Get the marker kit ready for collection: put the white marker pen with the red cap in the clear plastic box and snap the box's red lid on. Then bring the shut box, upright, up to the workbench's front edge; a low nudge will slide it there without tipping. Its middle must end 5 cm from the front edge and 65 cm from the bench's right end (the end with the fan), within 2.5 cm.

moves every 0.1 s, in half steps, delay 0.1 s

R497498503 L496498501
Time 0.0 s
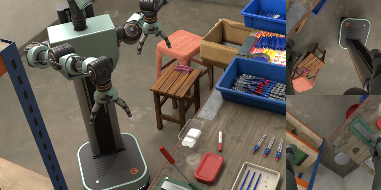C538 R441751537500600500597500526126t500425646i512574647m488574647e392714596 L487751654500600500403500474126t500575645i512426647m488426647e516706727

R495494504e500498500 L496492501e501494497
R495482504e501478502 L498480501e503482497
R495460504e499468498 L499462503e498464501
R497448503e502476493 L497448503e484442508
R496446501e502472493 L494444502e482436508
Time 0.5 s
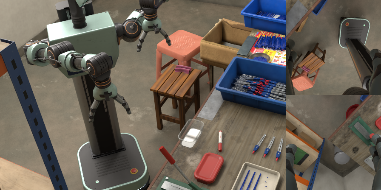C538 R441745537500600500597500526126t500425646i512574647m488574647e392710596 L487745654500600500403500474126t500575645i512426647m488426647e516702727

R494450502e501464496 L494448502e491444503
R497454503e500456500 L498452501e503456497
R499464503e499446504 L498464501e521474488
R499480503e498452507 L499480503e526492484
R497492503e499478504 Le514500491
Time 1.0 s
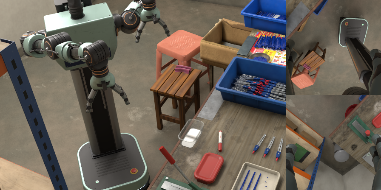C538 R441734537500600500597500526126t500425646i512574647m488574647e392700596 L487734654500600500403500474126t500575645i512426647m488426647e515689727

hold
L496498501
hold
hold
hold
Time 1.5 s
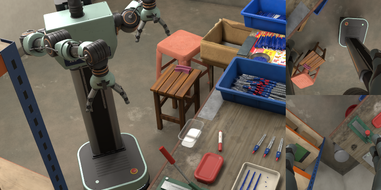C538 R441734537500600500597500526126t500425646i512574647m488574647e392697596 L487734654500600500403500474126t500575645i512426647m488426647e517689727

L497498499
L496500495499502503500
L494502489497502503500
L492502484496502506500
L493504479496502508500
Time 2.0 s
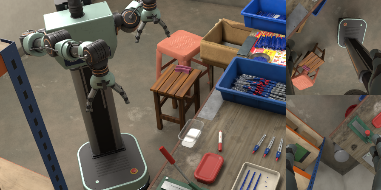C538 R441734537500600500597500526126t500425646i512574647m488574647e392697596 L487734652498600499403498475126t500575645i512426647m488426647e518690725

L491506475497502510500
L490508472495504510500
L490508465493504511500
L489510462492504513500
L487512458493502515500
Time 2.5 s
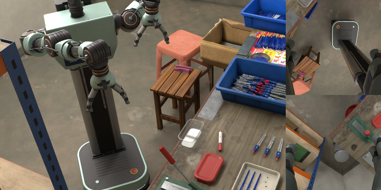C538 R441734537500600500597500526126t500425646i512574647m488574647e392697596 L485737644489599495403488478126t500575645i512426647m488426647e521690721

L486514454491502516500
L487516450489502518500
L486518448489502518500
L487522443488500521500
L489524443488498521500
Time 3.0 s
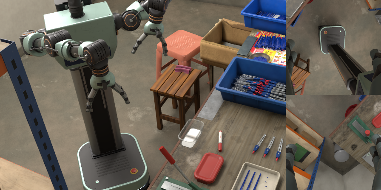C538 R441734536500600500597500526126t500425646i512574647m488574647e392697596 L482741631473595488406471481126t500575645i512426647m488426647e526692713

L487526439487496524500
L490530436487494524500
L491534437487494524500
L495540436485492524500
L499544435485488524500
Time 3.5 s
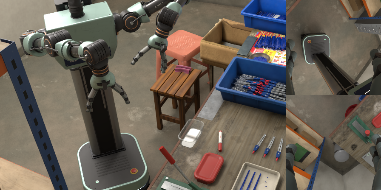C538 R441733536500600500597500526126t500425646i512574647m488574647e392697596 L480750614454585476416449482126t500575645i512426647m488426647e532700704

L503550435487484524500
L507556440487482524500
L512562443486480522500
L518570447486476522500
L527576455489474517500e507556495
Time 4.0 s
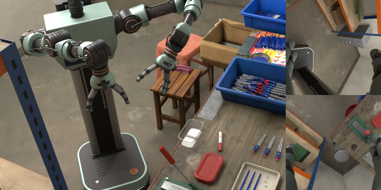C538 R441733536500600500597500526126t500425646i512574647m488574647e392697596 L483765597442570458432430478126t500575645i512426647m488426647e538715698

L532586464489472517500e504554499
L539594472490468514500e501554504
L543600483491464511500e498560511
Re500504500 L551606493493460511500e493560522
L559604501496452514500e489558529
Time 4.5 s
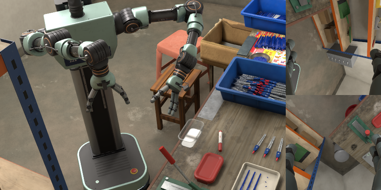C538 R441734536500600500597500526126t500425646i512574647m488574647e392696596 L493789588447557437451419469126t500575645i512426647m488426647e538731699

L570588501497440522500e486552532
L578552492495428535500e486538528
L583502476495420553500
L586462462493418566500
L582436457491422571500
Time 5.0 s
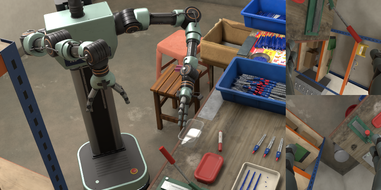C538 R441733537500600500597500526126t500425646i512574647m488574647e392697596 L514803583478541411505410457126t500575645i512426647m488426647e535744706

L575428459489430572500
L569428466487436572500
L565432473487440572500
L562438483487442572500
L558446490488444574500
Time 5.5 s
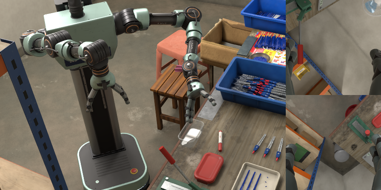C538 R441734536500600500597500526126t500425646i512574647m488574647e392697596 L534785573513528405577436492126t500575645i512426647m488426647e535743704

L550456497490446574500
L544464504491450571500
L537472510490450569500
L533480516492450568500
L528488520495448570500
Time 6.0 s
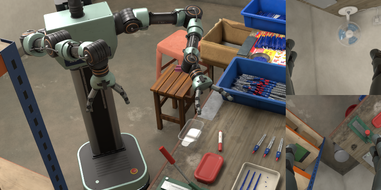C538 R441734536500600500597500526126t500425646i512574647m488574647e392697596 L548777573537536414592497538126t500575645i512426647m488426647e537739701

L526494525496450567500
L523500530495446570500
L530502536495440570500
L535510541493432572500
L545518544491424573500
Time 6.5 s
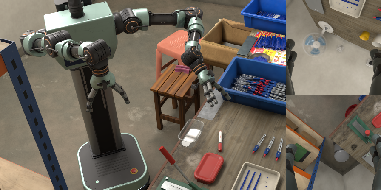C538 R441733536500600500597500526126t500425646i512574647m488574647e392697596 L556777580546558433547548574126t500575645i512426647m488426647e537740699

L551530544491422571500
L550540540493424564500
L544550535496428554500
L532554531497436547500
L519556525500444542500
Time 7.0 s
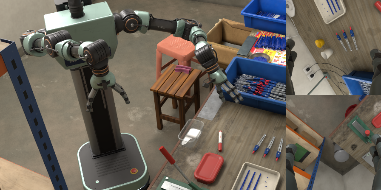C538 R441733536500600500597500526126t500425646i512574647m488574647e392697596 L568789591542581459461557572126t500575645i512426647m488426647e534754694

L507556521502450537500
L497554516504456535500
L489552512505458534500
L482548508507462532500
L475546507506468530500
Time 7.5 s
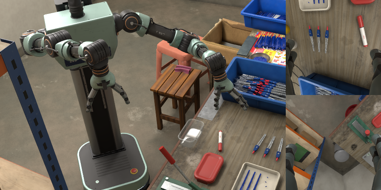C538 R441733536500600500597500526126t500425646i512574647m488574647e392697596 L568804595525594475419534547126t500575645i512426647m488426647e529766684

L472540504507472525500
L471534502508476523500
L470528500507478521500
L470524500507482519500
L473520501508486516500
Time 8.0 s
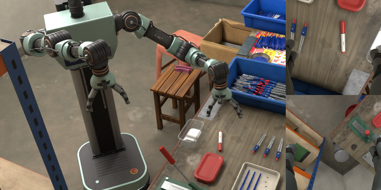C538 R441733536500600500597500526126t500425646i512574647m488574647e392697596 L561814595508599485405512527126t500575645i512426647m488426647e524773676

L477516500506488513500
L481512500504490511500
L483506500503492508500
L487502500502496506500
L492500501
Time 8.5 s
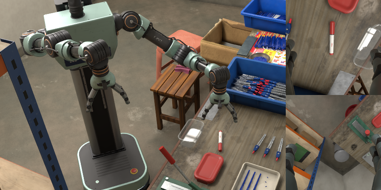C538 R441733536500600500597500526126t500425646i512574647m488574647e392697596 L556818595499599490402501519126t500575645i512426647m488426647e522776671

hold
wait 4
L497494503
L495494504
hold
hold
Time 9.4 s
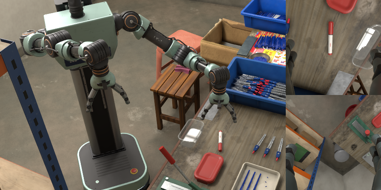C538 R441733536500600500597500526126t500425646i512574647m488574647e392697596 L555818595498599490402500519126t500575645i512426647m488426647e522776671

hold
L503518497506498498500t500494500i500506500m500506500
L508542493510498499500t500488500i500512500m500512500
L509572489514500497500t500488500i500512500m500512500
L511584488513500495500t500490500i500511500m500511500
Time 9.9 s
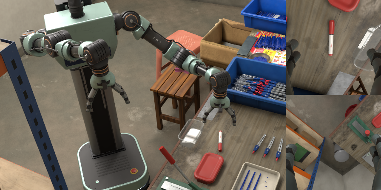C538 R441733536500600500597500526126t500425646i512574647m488574647e392697596 L557824594498600495402499518115t500567646i512435647m488435647e519777667

L504574492509500497500t500493500i500511500m500511500
L500552500t500495500i500511500m500511500
L499526503t500495500i500511500m500511500
L499506503t500494500i500511500m500511500
Lt500493500i500511500m500511500
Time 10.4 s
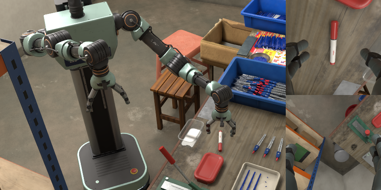C538 R441733536500600500597500526126t500425646i512574647m488574647e392697596 L558839593500600501402500518089t500556646i512450647m488451647e513780659

Lt500492500i500511500m500511500
Lt500491500i500505500m500505500
Lt500491500i500505500m500505500
Lt500491500i500503500m500503500
Lt500492500
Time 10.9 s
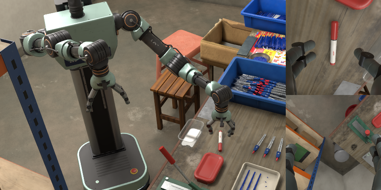C538 R441733536500600500597500526126t500425646i512574647m488574647e392697596 L558839592500600500402500518066t500544646i512462647m488462647e513780659

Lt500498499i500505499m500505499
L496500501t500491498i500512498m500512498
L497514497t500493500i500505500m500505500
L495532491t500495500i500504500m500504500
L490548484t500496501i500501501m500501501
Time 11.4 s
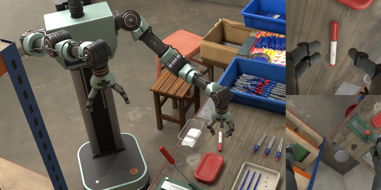C538 R441733536500600500597500526126t500425646i512574647m488574647e392697596 L558842592500600501402500518046t500534645i512470646m488470646e513781658

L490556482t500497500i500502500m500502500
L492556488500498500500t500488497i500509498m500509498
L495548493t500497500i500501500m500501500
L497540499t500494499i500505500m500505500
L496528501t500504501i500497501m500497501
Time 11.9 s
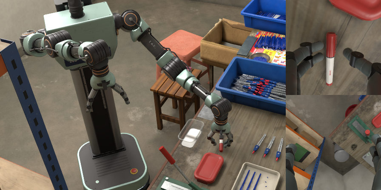C538 R441733536500600500597500526126t500425646i512574647m488574647e392697596 L557856588499600501401499517034t500526644i512475646m488475646e509780650

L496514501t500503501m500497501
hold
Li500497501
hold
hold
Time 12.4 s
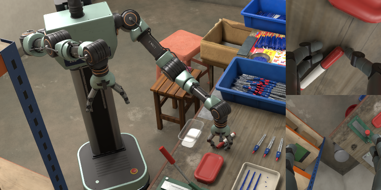C538 R441733536500600500597500526126t500425646i512574647m488574647e392697596 L556859588500600500401500517039t500529646i512473646m488473646e508779648

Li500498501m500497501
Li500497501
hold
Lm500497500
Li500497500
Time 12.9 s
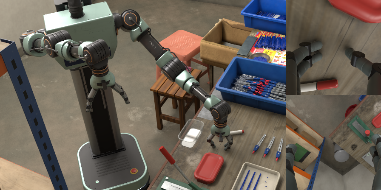C538 R441733536500600500597500526126t500425646i512574647m488574647e392697596 L556859588500600500401500517039t500529646i512473647m488473647e508779648

hold
L499482504i500496500
L499458504
L501448508500510500500i500500501m500501500
L500456517500526500500i500502500
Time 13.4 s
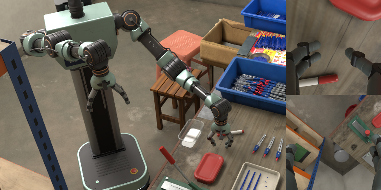C538 R441734536500600500597500526126t500425646i512574647m488574647e392697596 L557854588500600500402500517042t500529646i512470647m488470647e509780650

L502472523500534500500
L503486522500536500500
L505494521500538500500
L506496523500538500500
L503496522500536500500
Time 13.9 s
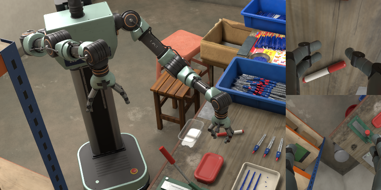C538 R441733536500600500597500526126t500425646i512574647m488574647e392697596 L558850594500600501412500547041t500529646i512472647m488471647e511782657

L504496524500536500500
L504496524500538500500
L504498524500538500500
L503498522500538500500
L505498521500538500500
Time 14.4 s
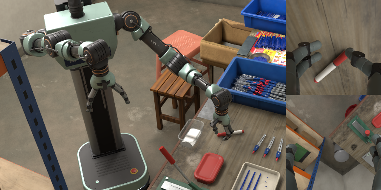C538 R441733536500600500597500526126t500425646i512574647m488574647e392697596 L560850599500600500433500574041t500529646i512472647m488471647e513783663

L503496522500538500500
L504496524500536500500
L504496524500536500500
L504498524500538500500
L506500523500538500500
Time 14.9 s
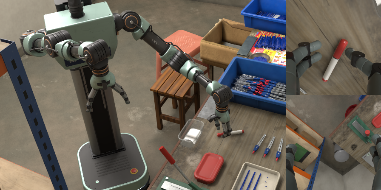C538 R441733536500600500597500526126t500425646i512574647m488574647e392697596 L561850605500600500462500592041t500529646i512472647m488471647e515783669

L505502521500536500500
L502512518500532500500
L502526518500528500500
L500536513500518500500
L499540504
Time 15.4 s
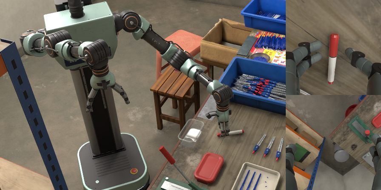C538 R441733536500600500597500526126t500425646i512574647m488574647e392697596 L563854610500600500490500600041t500529646i512472647m488471647e516783673

L498528501
L496512501500500500500
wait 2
L499500503t500498500i500501500m500502500
L501500502500498500500t500495500i500505500m500505500
hold
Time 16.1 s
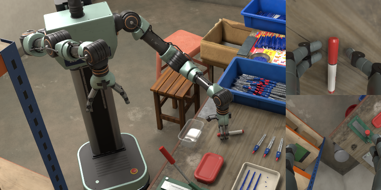C538 R441733536500600500597500526126t500425646i512574647m488574647e392697596 L563859610500600500492500600040t500529646i512472646m488472646e514784671

Lt500495500m500505500
Lt500495500i500505500m500505500
Lt500494500m500505500
Li500505500m500505500
L498496501t500494500i500505500m500505500
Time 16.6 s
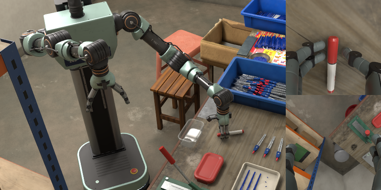C538 R441733537500600500597500526126t500425646i512574647m488574647e392697596 L563859610500600500491500600028t500523646i512479646m488479646e514784671

L496478501t500494500i500505500m500505500
L498452501t500494500i500505500m500505500
L498422501t500494500i500505500m500505500
L494404500498498501500t500494500i500505500m500505500
L481404500498490505500i500505500m500504500
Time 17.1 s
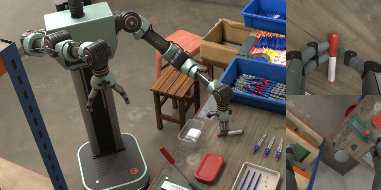C538 R441734536500600500597500526126t500425646i512574647m488574647e392697596 L563850610500600500491500600013t500515646i512485646m488486647e517782675

L467416497495480510500t500490496i500507498m500507498
L454442495492474513500t500499500i500502500m500502500
L449468494493470515500t500501500
L447480493491468516500
L449484492491468516500
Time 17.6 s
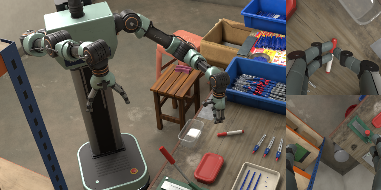C538 R441733536500600500597500526126t500425646i512574647m488574647e392697596 L554833608493600495473503596001t500509645i512491646m488491646e522776683

L449488494490470514500
L449488492490470514500
L449488492491468516500
L447488493491468516500
L447488495491470516500
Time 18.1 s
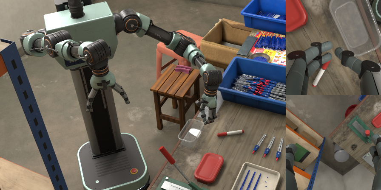C538 R441733536500600500597500526126t500425646i512574647m488574647e392697596 L541830605483597482446506584003t500511645i512490646m488491646e524774691

L447488495491470516500
L447488495490470514500
L449488494490470514500
L447488493491468516500
L451488494492470513500
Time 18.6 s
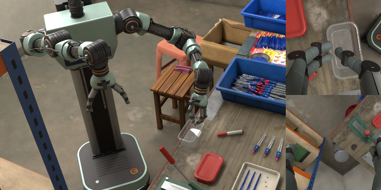C538 R441733536500600500597500526126t500425646i512574647m488574647e392697596 L527827603478592469425504566003t500511645i512490646m488491646e526768699

L458490495493476511500
L472492497494484508500
L483494500
L492496503499498503500
hold
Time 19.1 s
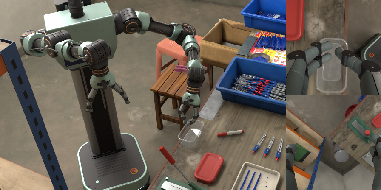C538 R441733536500600500597500526126t500425646i512574647m488574647e392697596 L519826601477588460414500550003t500511645i512490646m488491646e527765704

hold
L511502502502508495500t500504500i500495500m500495500
L525506506504516492500t500513500i500487500m500487500
L537512508507524489500t500516500i500484500m500484500
L546518510508530487500
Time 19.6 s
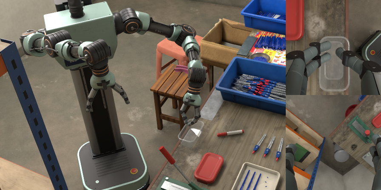C538 R441733536500600500597500526126t500425646i512574647m488574647e392697596 L521826601476590462416501555011t500515645i512486646m488487646e527766702

L552520509509532484500
L555518511509534484500t500502500
L552518509509534484500
L550520510509532484500
L552520509511532482500
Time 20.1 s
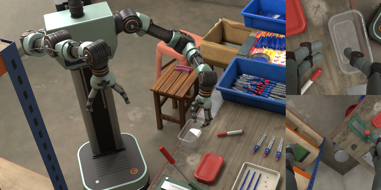C538 R441733536500600500597500526126t500425646i512574647m488574647e392697596 L535832604479595476436505577036t500527645i512474646m488474647e524774694

L553518511511532482500
L552518509509534482500
L550520510509534484500
L552520509509534484500
L553524511509534482500
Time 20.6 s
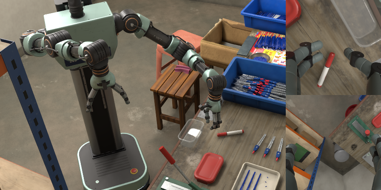C538 R441733536500600500597500526126t500425646i512574647m488574647e392697596 L549838607488599490463505593036t500527645i512474646m488474647e521778684

L548536511509532482500
L546550510509528484500
L532558506507520489500
L518560504504512492500
L506552504501506496500
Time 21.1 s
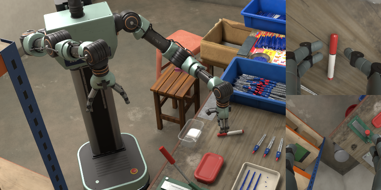C538 R441733536500600500597500526126t500425646i512574647m488574647e392697596 L562850609498600500488500599036t500527645i512474646m488474647e517782675

L499544503
L498522501
hold
L499498503
hold
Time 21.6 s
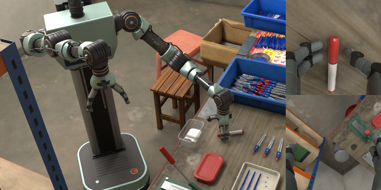C538 R441733536500600500597500526126t500425646i512574647m488574647e392697596 L563859610500600500491500600036t500527645i512474646m488474646e514784671

Lt500496500i500504500m500504500
L496498501t500495500
Lt500495500i500505500m500505500
Lt500495500i500505500m500505500
L496498501t500495500i500504500m500504500
Lt500495500i500504500m500504500
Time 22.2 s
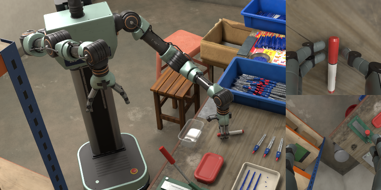C538 R441733536500600500597500526126t500425646i512574647m488574647e392697596 L563859610500600500491500600027t500522645i512479646m488479646e514784671

Lt500495500i500504500m500505500
Lt500495500i500504500
Lt500495500i500504500m500505500
Lt500499500i500505500m500500501
L498500501t500495498i500503499m500503499
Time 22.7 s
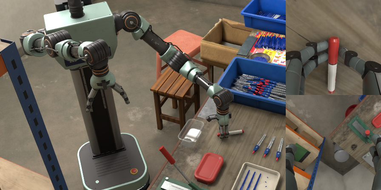C538 R441733536500600500597500526126t500425646i512574647m488574647e392697596 L563859610500600500491500600016t500517646i512484647m488484647e514784671

Lt500485494i500510496m500511496
Lt500476488i500516493m500518492
L499496503t500474486i500519491m500520491
L497476503i500520491m500521491
L499452503t500476487
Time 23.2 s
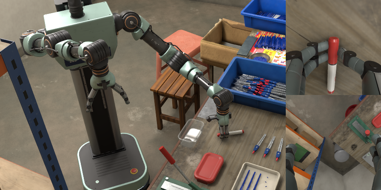C538 R441734536500600500597500526126t500425646i512574647m488574647e392697596 L563859610500600500491500600012t500514645i512485646m488485646e514784671

L498420501
L494404500500498500500
L481404500498490505500
L467416497495480510500
L456442494492472513500
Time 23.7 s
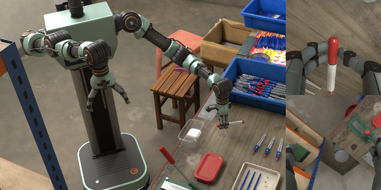C538 R441733536500600500597500526126t500425646i512574647m488574647e392697596 L561840609499600499488501599012t500514645i512485646m488485646e520779678

L449466494490470514500
L447480493491468516500
L449486492491470516500
L449486492491468516500
L449488494490468514500
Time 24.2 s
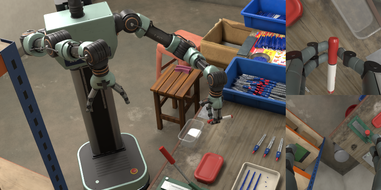C538 R441733536500600500597500526126t500425646i512574647m488574647e392697596 L549831607489599490462505592012t500514645i512485646m488485646e523776686

L449488494490468514500
L447488493491470516500
L447486493491470516500
L447488493491470516500
L449488494492470513500
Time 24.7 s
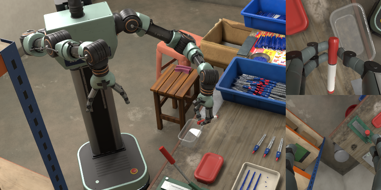C538 R441733536500600500597500526126t500425646i512574647m488574647e392697596 L535829604480595477437506577012t500514645i512485646m488485646e525772694

L449488494492470513500
L447488495491468516500
L450488496491470516500
L459490497493478511500
L472492497494484508500
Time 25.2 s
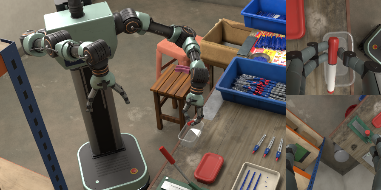C538 R441733536500600500597500526126t500425646i512574647m488574647e392697596 L522826602477590464418502557012t500514645i512485646m488485646e527767702

L485494499
hold
hold
hold
L500516511500498500500
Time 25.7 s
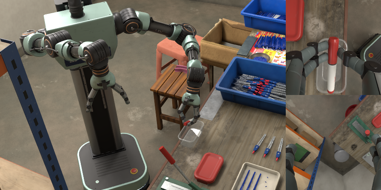C538 R441734536500600500597500526126t500425646i512574647m488574647e392697596 L519825601476588460414500550012t500514645i512485646m488485646e527765703

L501536516
L501550515498498501500
L501552508t500477488m500521490
L499552504
L499548503
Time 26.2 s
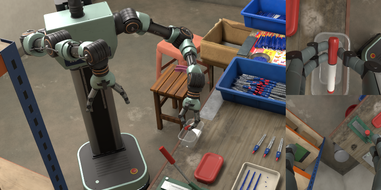C538 R441733537500600500597500526126t500425646i512574647m488574647e392697596 L519837603476588459413499549012t500514645i512485646m488485646e523771705

L496546501
L496536501
L496520501
L499506503
hold
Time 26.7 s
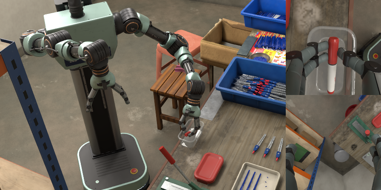C538 R441733536500600500597500526126t500425646i512574647m488574647e392697596 L519846603476588459413500549012t500514645i512485646m488485646e516780704

hold
Lt500482492i500516493m500516493
Lt500494498i500506498m500506498
Lt500501500i500499500m500499500
L499496503t500502500i500498500m500498500
Lt500503499i500497500m500497500
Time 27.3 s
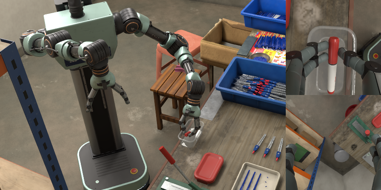C538 R441733536500600500597500526126t500425646i512574647m488574647e392697596 L519846603476588459413500549015t500516645i512484646m488484646e516780704

L498496501t500503500i500496500m500496500
Lt500505500i500495500m500495500
hold
Li500498500m500498500
Lt500502500
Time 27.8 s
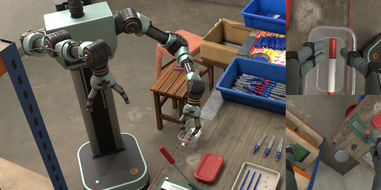C538 R441733536500600500597500526126t500425646i512574647m488574647e392697596 L519846603476588459413500549026t500522645i512478647m488479646e516780704

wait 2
L498494501
L496482501
L495468498
L494454496
L495446493
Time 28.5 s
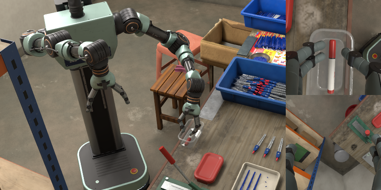C538 R441733536500600500597500526126t500425646i512574647m488574647e392697596 L519842603476588459413500549027t500523645i512478647m488479647e517778704

L494452496
L495464498
L496480501
hold
hold
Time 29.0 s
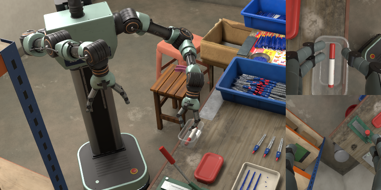C538 R441733536500600500597500526126t500425646i512574647m488574647e392697596 L518833601476588459413500549027t500523645i512478647m488479647e523772704

L498498501
L501498497t500505500i500495500m500495500
L512498479503500497500t500513500i500487500m500487500
L523496458507500495500t500521500i500479500m500479500
L535496431510500492500t500525500i500474500m500474500
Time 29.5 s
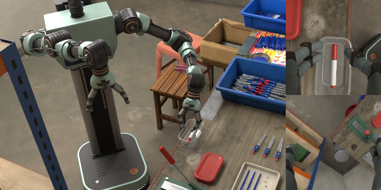C538 R441733537500600500597500526126t500425646i512574647m488574647e392697596 L520833599477589460413500549042t500530645i512471647m488471647e522774702

L545496410512500492500t500527500i500472500m500472500
L547496403514500491500t500528500i500473500m500473500
L548496401514502491500t500523501i500476500m500476500
L547494405514502491500
L546494412513500489500i500491499m500491499
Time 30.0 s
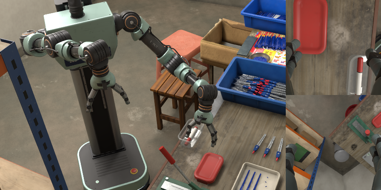C538 R441734536500600500597500526126t500425646i512574647m488574647e392697596 L533833575482594471414499550121t500570646i512431647m488431647e510787669

L536494428511500490500t500505498
L528496446507500491500t500503499
L515496471504500494500t500502499
L507496491
L500496500
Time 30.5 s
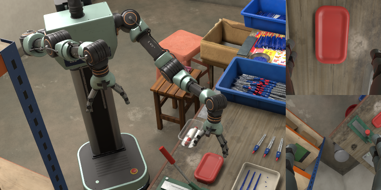C538 R441733536500600500597500526126t500425646i512574647m488574647e392697596 L541833561486597479414499551126t500575645i512426647m488426647e506776642

hold
hold
R493508505e500506500 L499506503e499504496
R493522505e500520500 L499520503e499518496
R494534506e499538498 L497532503e499532496
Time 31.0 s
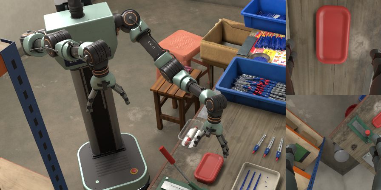C538 R441735536500600500597500526126t500425646i512574647m488574647e392697596 L541834561487597478414500551126t500575646i512426647m488426647e506776641

R496536506e499544498 L498534501e499536496
R496524506e499532498 L498522501e498524494
hold
hold
hold
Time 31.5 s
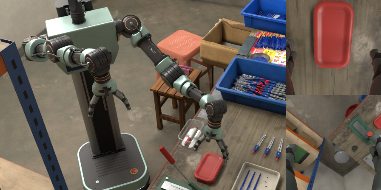C538 R441741536500600500597500526126t500425646i512574647m488574647e392704597 L541840561487597478414500551126t500575646i512426647m488426647e506783641

hold
R495502504
L498506501t500495500i500505500m500505500
L498526501
L498546501500498500500t500495500i500505500m500505500
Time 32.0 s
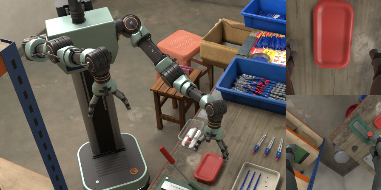C538 R441741536500600500597500526126t500425646i512574647m488574647e392704596 L541841561487597478414500551126t500572646i512429647m488429647e506783641

L498558501t500496500i500504500m500504500
L498556501t500496500i500504500m500504500
L496550501
L497534503t500497501i500503501m500503501
L499514503t500501500i500500499m500500499
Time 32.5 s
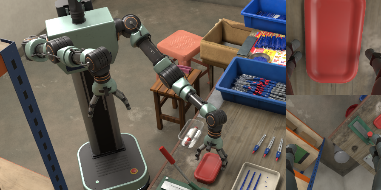C538 R441741536500600500597500526126t500425646i512574647m488574647e392704596 L541856560486597478413499550114t500566646i512435647m488435647e504781637

Lt500497501i500503501m500503501
L497496503t500500499i500499499m500499499
hold
Lt500497499i500503499m500503499
Lt500496500i500504500m500505500
Lt500495500i500505500m500505500
Li500505500m500506500
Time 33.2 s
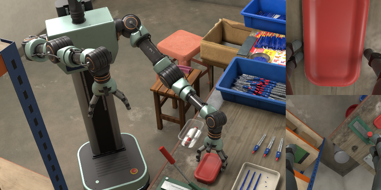C538 R441741536500600500597500526126t500425646i512574647m488574647e392704596 L541857560487597478413499550107t500563646i512439646m488439646e504781636

Lt500498500i500505500m500505500
Lt500498500i500505500m500505500
Lt500497500i500506500m500506500
Lt500497500i500505500m500506500
Lt500501500i500506500m500501500
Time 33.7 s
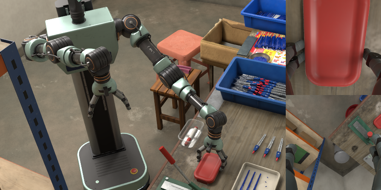C538 R441741536500600500597500526126t500425646i512574647m488574647e392704596 L541857560487597478413499550096t500559646i512445646m488446646e504781636

Lt500492501i500506501m500506501
Lt500479501i500514501m500514501
Lt500468499i500521500m500523500
Lt500469498i500522499m500523499
Lt500468497i500525498m500525498
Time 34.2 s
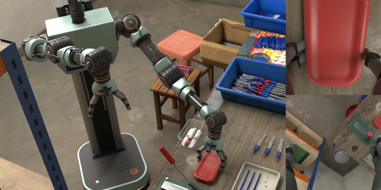C538 R441741536500600500597500526126t500425646i512574647m488574647e392704596 L541857560487597478413499550092t500556646i512448647m488448647e504781636

hold
Lt500469498
hold
L497488503
L496468506
L496444512
L494424525
L490414537
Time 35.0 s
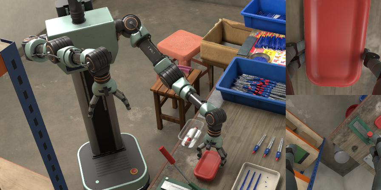C538 R441741536500600500597500526126t500425646i512574647m488574647e392704596 L541852561487597478413500550091t500556645i512448647m488448647e504783640

L484424558501500504500
L480438581505500507500
L477464599505500509500
L475486606506500511500
L474498608506500513500
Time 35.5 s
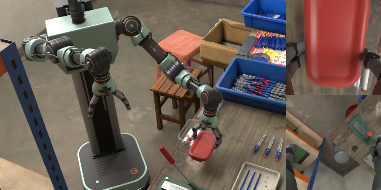C538 R441741536500600500597500526126t500425646i512574647m488574647e392704596 L537835578485597480413497550091t500556645i512448647m488448647e511791660

L476500608506500513500
L477500610506500511500
L477500605506500511500
L480498583506500511500
L485498560
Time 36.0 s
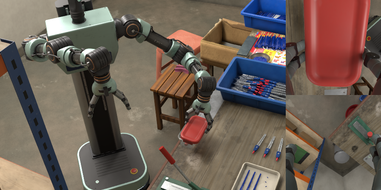C538 R441741537500600500597500526126t500425646i512574647m488574647e392705596 L530835605476596485414487549091t500556645i512448647m488448647e523783691

L492498530
L497498510501500502500
hold
L499498503501500502500
hold
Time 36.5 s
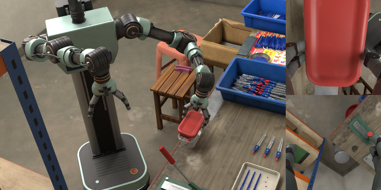C538 R441741536500600500597500526126t500425646i512574647m488574647e392705596 L528836613473595486415483549091t500556645i512448647m488448647e527775699

L499500503
L499512504
L499524504
L497528503
L498524501
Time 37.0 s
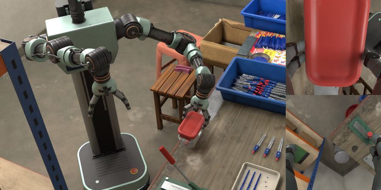C538 R441741536500600500597500526126t500425646i512574647m488574647e392705596 L528838613472595487415482549091t500556645i512448647m488448647e526777699

L499518503
L499514503
L493508505
L489504506497500499500
L490502508495500493500
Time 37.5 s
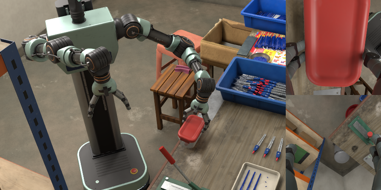C538 R441741536500600500597500526126t500425646i512574647m488574647e392705596 L528844613472595487415482549091t500556645i512448647m488448647e523781698

L490504508494500489500
L492504507494500487500
L491504505492500488500
L495504504492500488500
L495506504492500488500
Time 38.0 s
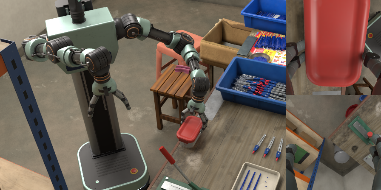C538 R441741537500600500597500526126t500425646i512574647m488574647e392705596 L526846615481596482414492550091t500556645i512448647m488448647e524778703

L496508501
L498510501
L498510501
L499514503
hold
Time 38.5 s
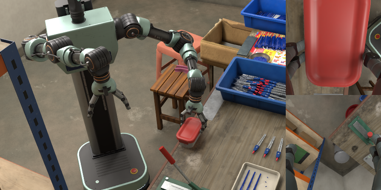C538 R441741537500600500597500526126t500425646i512574647m488574647e392705596 L526847614486597478413499550091t500556645i512448646m488448646e523778705

hold
hold
L499502503
L497492503
L497486503
L497480503
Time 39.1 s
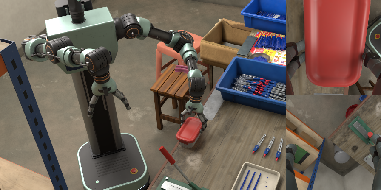C538 R441741537500600500597500526126t500425646i512574647m488574647e392705596 L526847615486597478413499550091t500556645i512448646m488448646e524777705

L497482503
hold
hold
hold
hold
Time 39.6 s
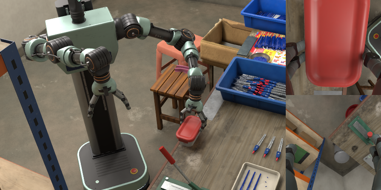C538 R441741537500600500597500526126t500425646i512574647m488574647e392705596 L526845615486597479413498550091t500556645i512448646m488448646e525774705

L498496501
L499492503
L503486508
L504486511
L507490514
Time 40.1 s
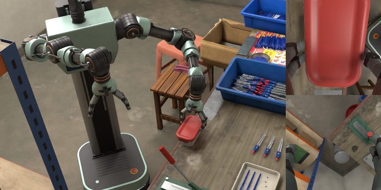C538 R441741536500600500597500526126t500425646i512574647m488574647e392705596 L526844615486597479413498550091t500556645i512448646m488448646e527772706

L505494513
hold
hold
hold
L499506503
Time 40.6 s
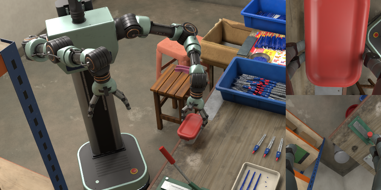C538 R441741537500600500597500526126t500425646i512574647m488574647e392705596 L527843617486597479413498550091t500556645i512448646m488448646e529766707

L499516503
L499522503
L499520503
L497512503
hold
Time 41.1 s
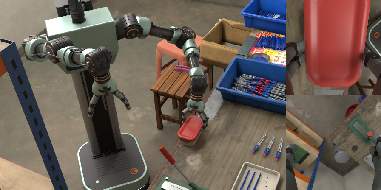C538 R441741537500600500597500526126t500425646i512574647m488574647e392705596 L528847617486597478413498550091t500556645i512448646m488448646e526772707

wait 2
Lt500476500i500518500m500519500
Lt500492501i500506501m500506501
Lt500501500i500499500m500499500
Lt500502500i500498500m500498500
Lt500503500i500497500m500497500
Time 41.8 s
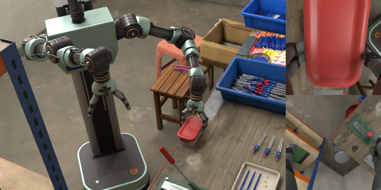C538 R441741537500600500597500526126t500425646i512574647m488574647e392705596 L527847617486597478413499550094t500558645i512447646m488447646e526773707

Lt500504500i500496500m500496500
Lt500504500i500495500m500494500
Lt500501500m500496500
L498496501t500499500
L498496501
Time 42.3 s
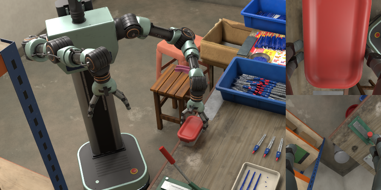C538 R441741537500600500597500526126t500425646i512574647m488574647e392705596 L527848617486597478413498550104t500563645i512441646m488441646e526773707

hold
Lt500499500
L499494503
L499478503
L499464503
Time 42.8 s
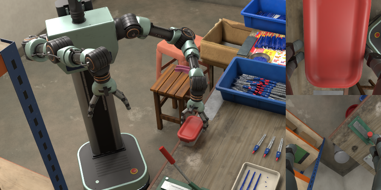C538 R441741537500600500597500526126t500425646i512574647m488574647e392705596 L527847617486597479413498550103t500560645i512441646m488441646e526773707

L496458501
L498462501
L499476503
L499490503
hold
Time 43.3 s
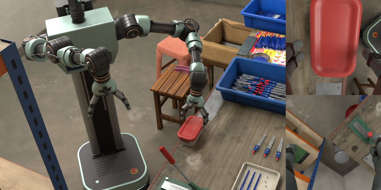C538 R441741536500600500597500526126t500425646i512574647m488574647e392705596 L527840617486597479413498550103t500560645i512441646m488441646e532761706

hold
L484496484501502497500t500496500i500505500m500505500
L470496464502502495500t500488500i500513500m500513500
L458498447504504494500i500513500m500513500
L453498438506506494500t500491500i500513500m500513500
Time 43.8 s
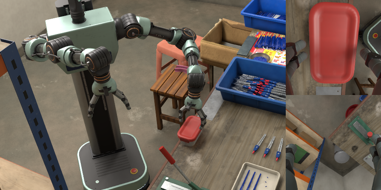C538 R441741537500600500597500526126t500425646i512574647m488574647e392705596 L524840612487597480414499551089t500554645i512448646m488448646e527772704

L449498433508508493500t500495500i500513500m500513500
L453498432515512488500t500496500i500513500m500513500
L457498432519516483500t500495500i500512500m500512500
L462504439524518479500t500492500i500505500m500505500
L472516457526516478500t500491500i500505500m500505500
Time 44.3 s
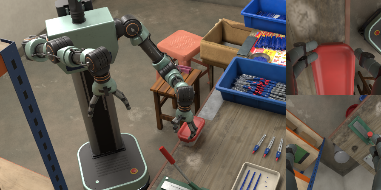C538 R441741536500600500597500526126t500425646i512574647m488574647e392705596 L513840594495600493420500560062t500545645i512466646m488466646e502802677

L483528474526510478500t500488500
L492538490523504479500t500498500i500503500m500503500
L496542499521502480500t500490498i500511498m500511498
L498542501519502481500t500499500i500501500m500501500
L498542501519500481500t500489498i500506499m500506499
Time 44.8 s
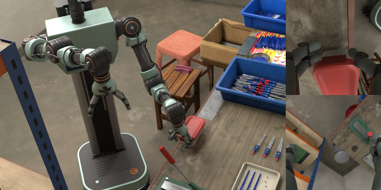C538 R441741537500600500597500526126t500425646i512574647m488574647e392704596 L510849590512598515424499565043t500533645i512473646m488473646e482806657

L498538501517500481500t500499501i500496501m500496501
L504526511512500487500
L512514523508500493500t500503501
L517506532
L519500538
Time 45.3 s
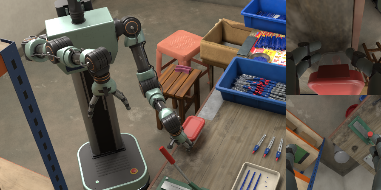C538 R441741536500600500597500526126t500425646i512574647m488574647e392704596 L512857593522594527424499565043t500531645i512471646m488471646e476806653

L524498545
L528498550
L530498551499500498500
L526496544
L514498527
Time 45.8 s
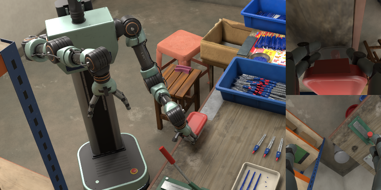C538 R441741536500600500597500526126t500425646i512574647m488574647e392705596 L519857604523594526424500565044t500531645i512471646m488470646e482808664

L504498511
hold
hold
L485494482499500503500t500504500i500495500m500495500
L476486466497500503500t500513500i500487500m500487500
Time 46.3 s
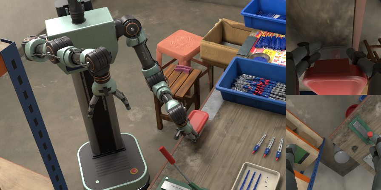C538 R441741536500600500597500526126t500425646i512574647m488574647e392705596 L520857606523594526424500565044t500531645i512470646m488470647e484809667

L481462469487500511500t500521500i500479500m500479500
L490438484477500519500t500526500i500474500m500474500
L499424498472500524500t500527500i500474500m500474500
L501422504472500524500t500525500i500478501m500478501
L500438506477500521500t500516500i500486500m500487500
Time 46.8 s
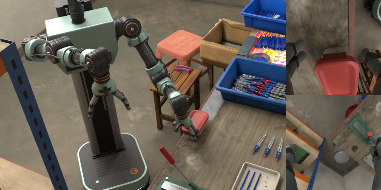C538 R441741536500600500597500526126t500425646i512574647m488574647e392705596 L517844600509599510424500565107t500563646i512440647m488439647e490806668

L499454504484500516500i500490499m500491499
L497476503493500509500t500503499m500495499
hold
L498496501t500501500
hold
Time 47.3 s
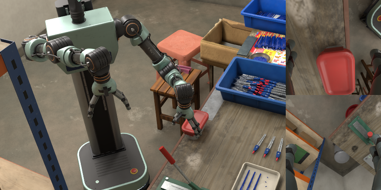C538 R441741536500600500597500526126t500425646i512574647m488574647e392704596 L517836601501600500424500565126t500575645i512426646m488426647e502802675

hold
Lt500499500
hold
hold
hold
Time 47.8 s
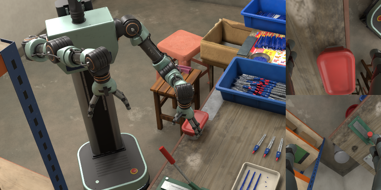C538 R441741536500600500597500526126t500425646i512574647m488574647e392704596 L517836601500600500424500565126t500575646i512426646m488426646e502801675

hold
hold
hold
hold
hold
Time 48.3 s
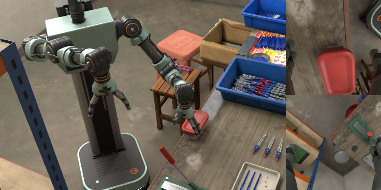C538 R441741536500600500597500526126t500425646i512574647m488574647e392704596 L517836601500600501424500565126t500575646i512426646m488426646e502801675

done
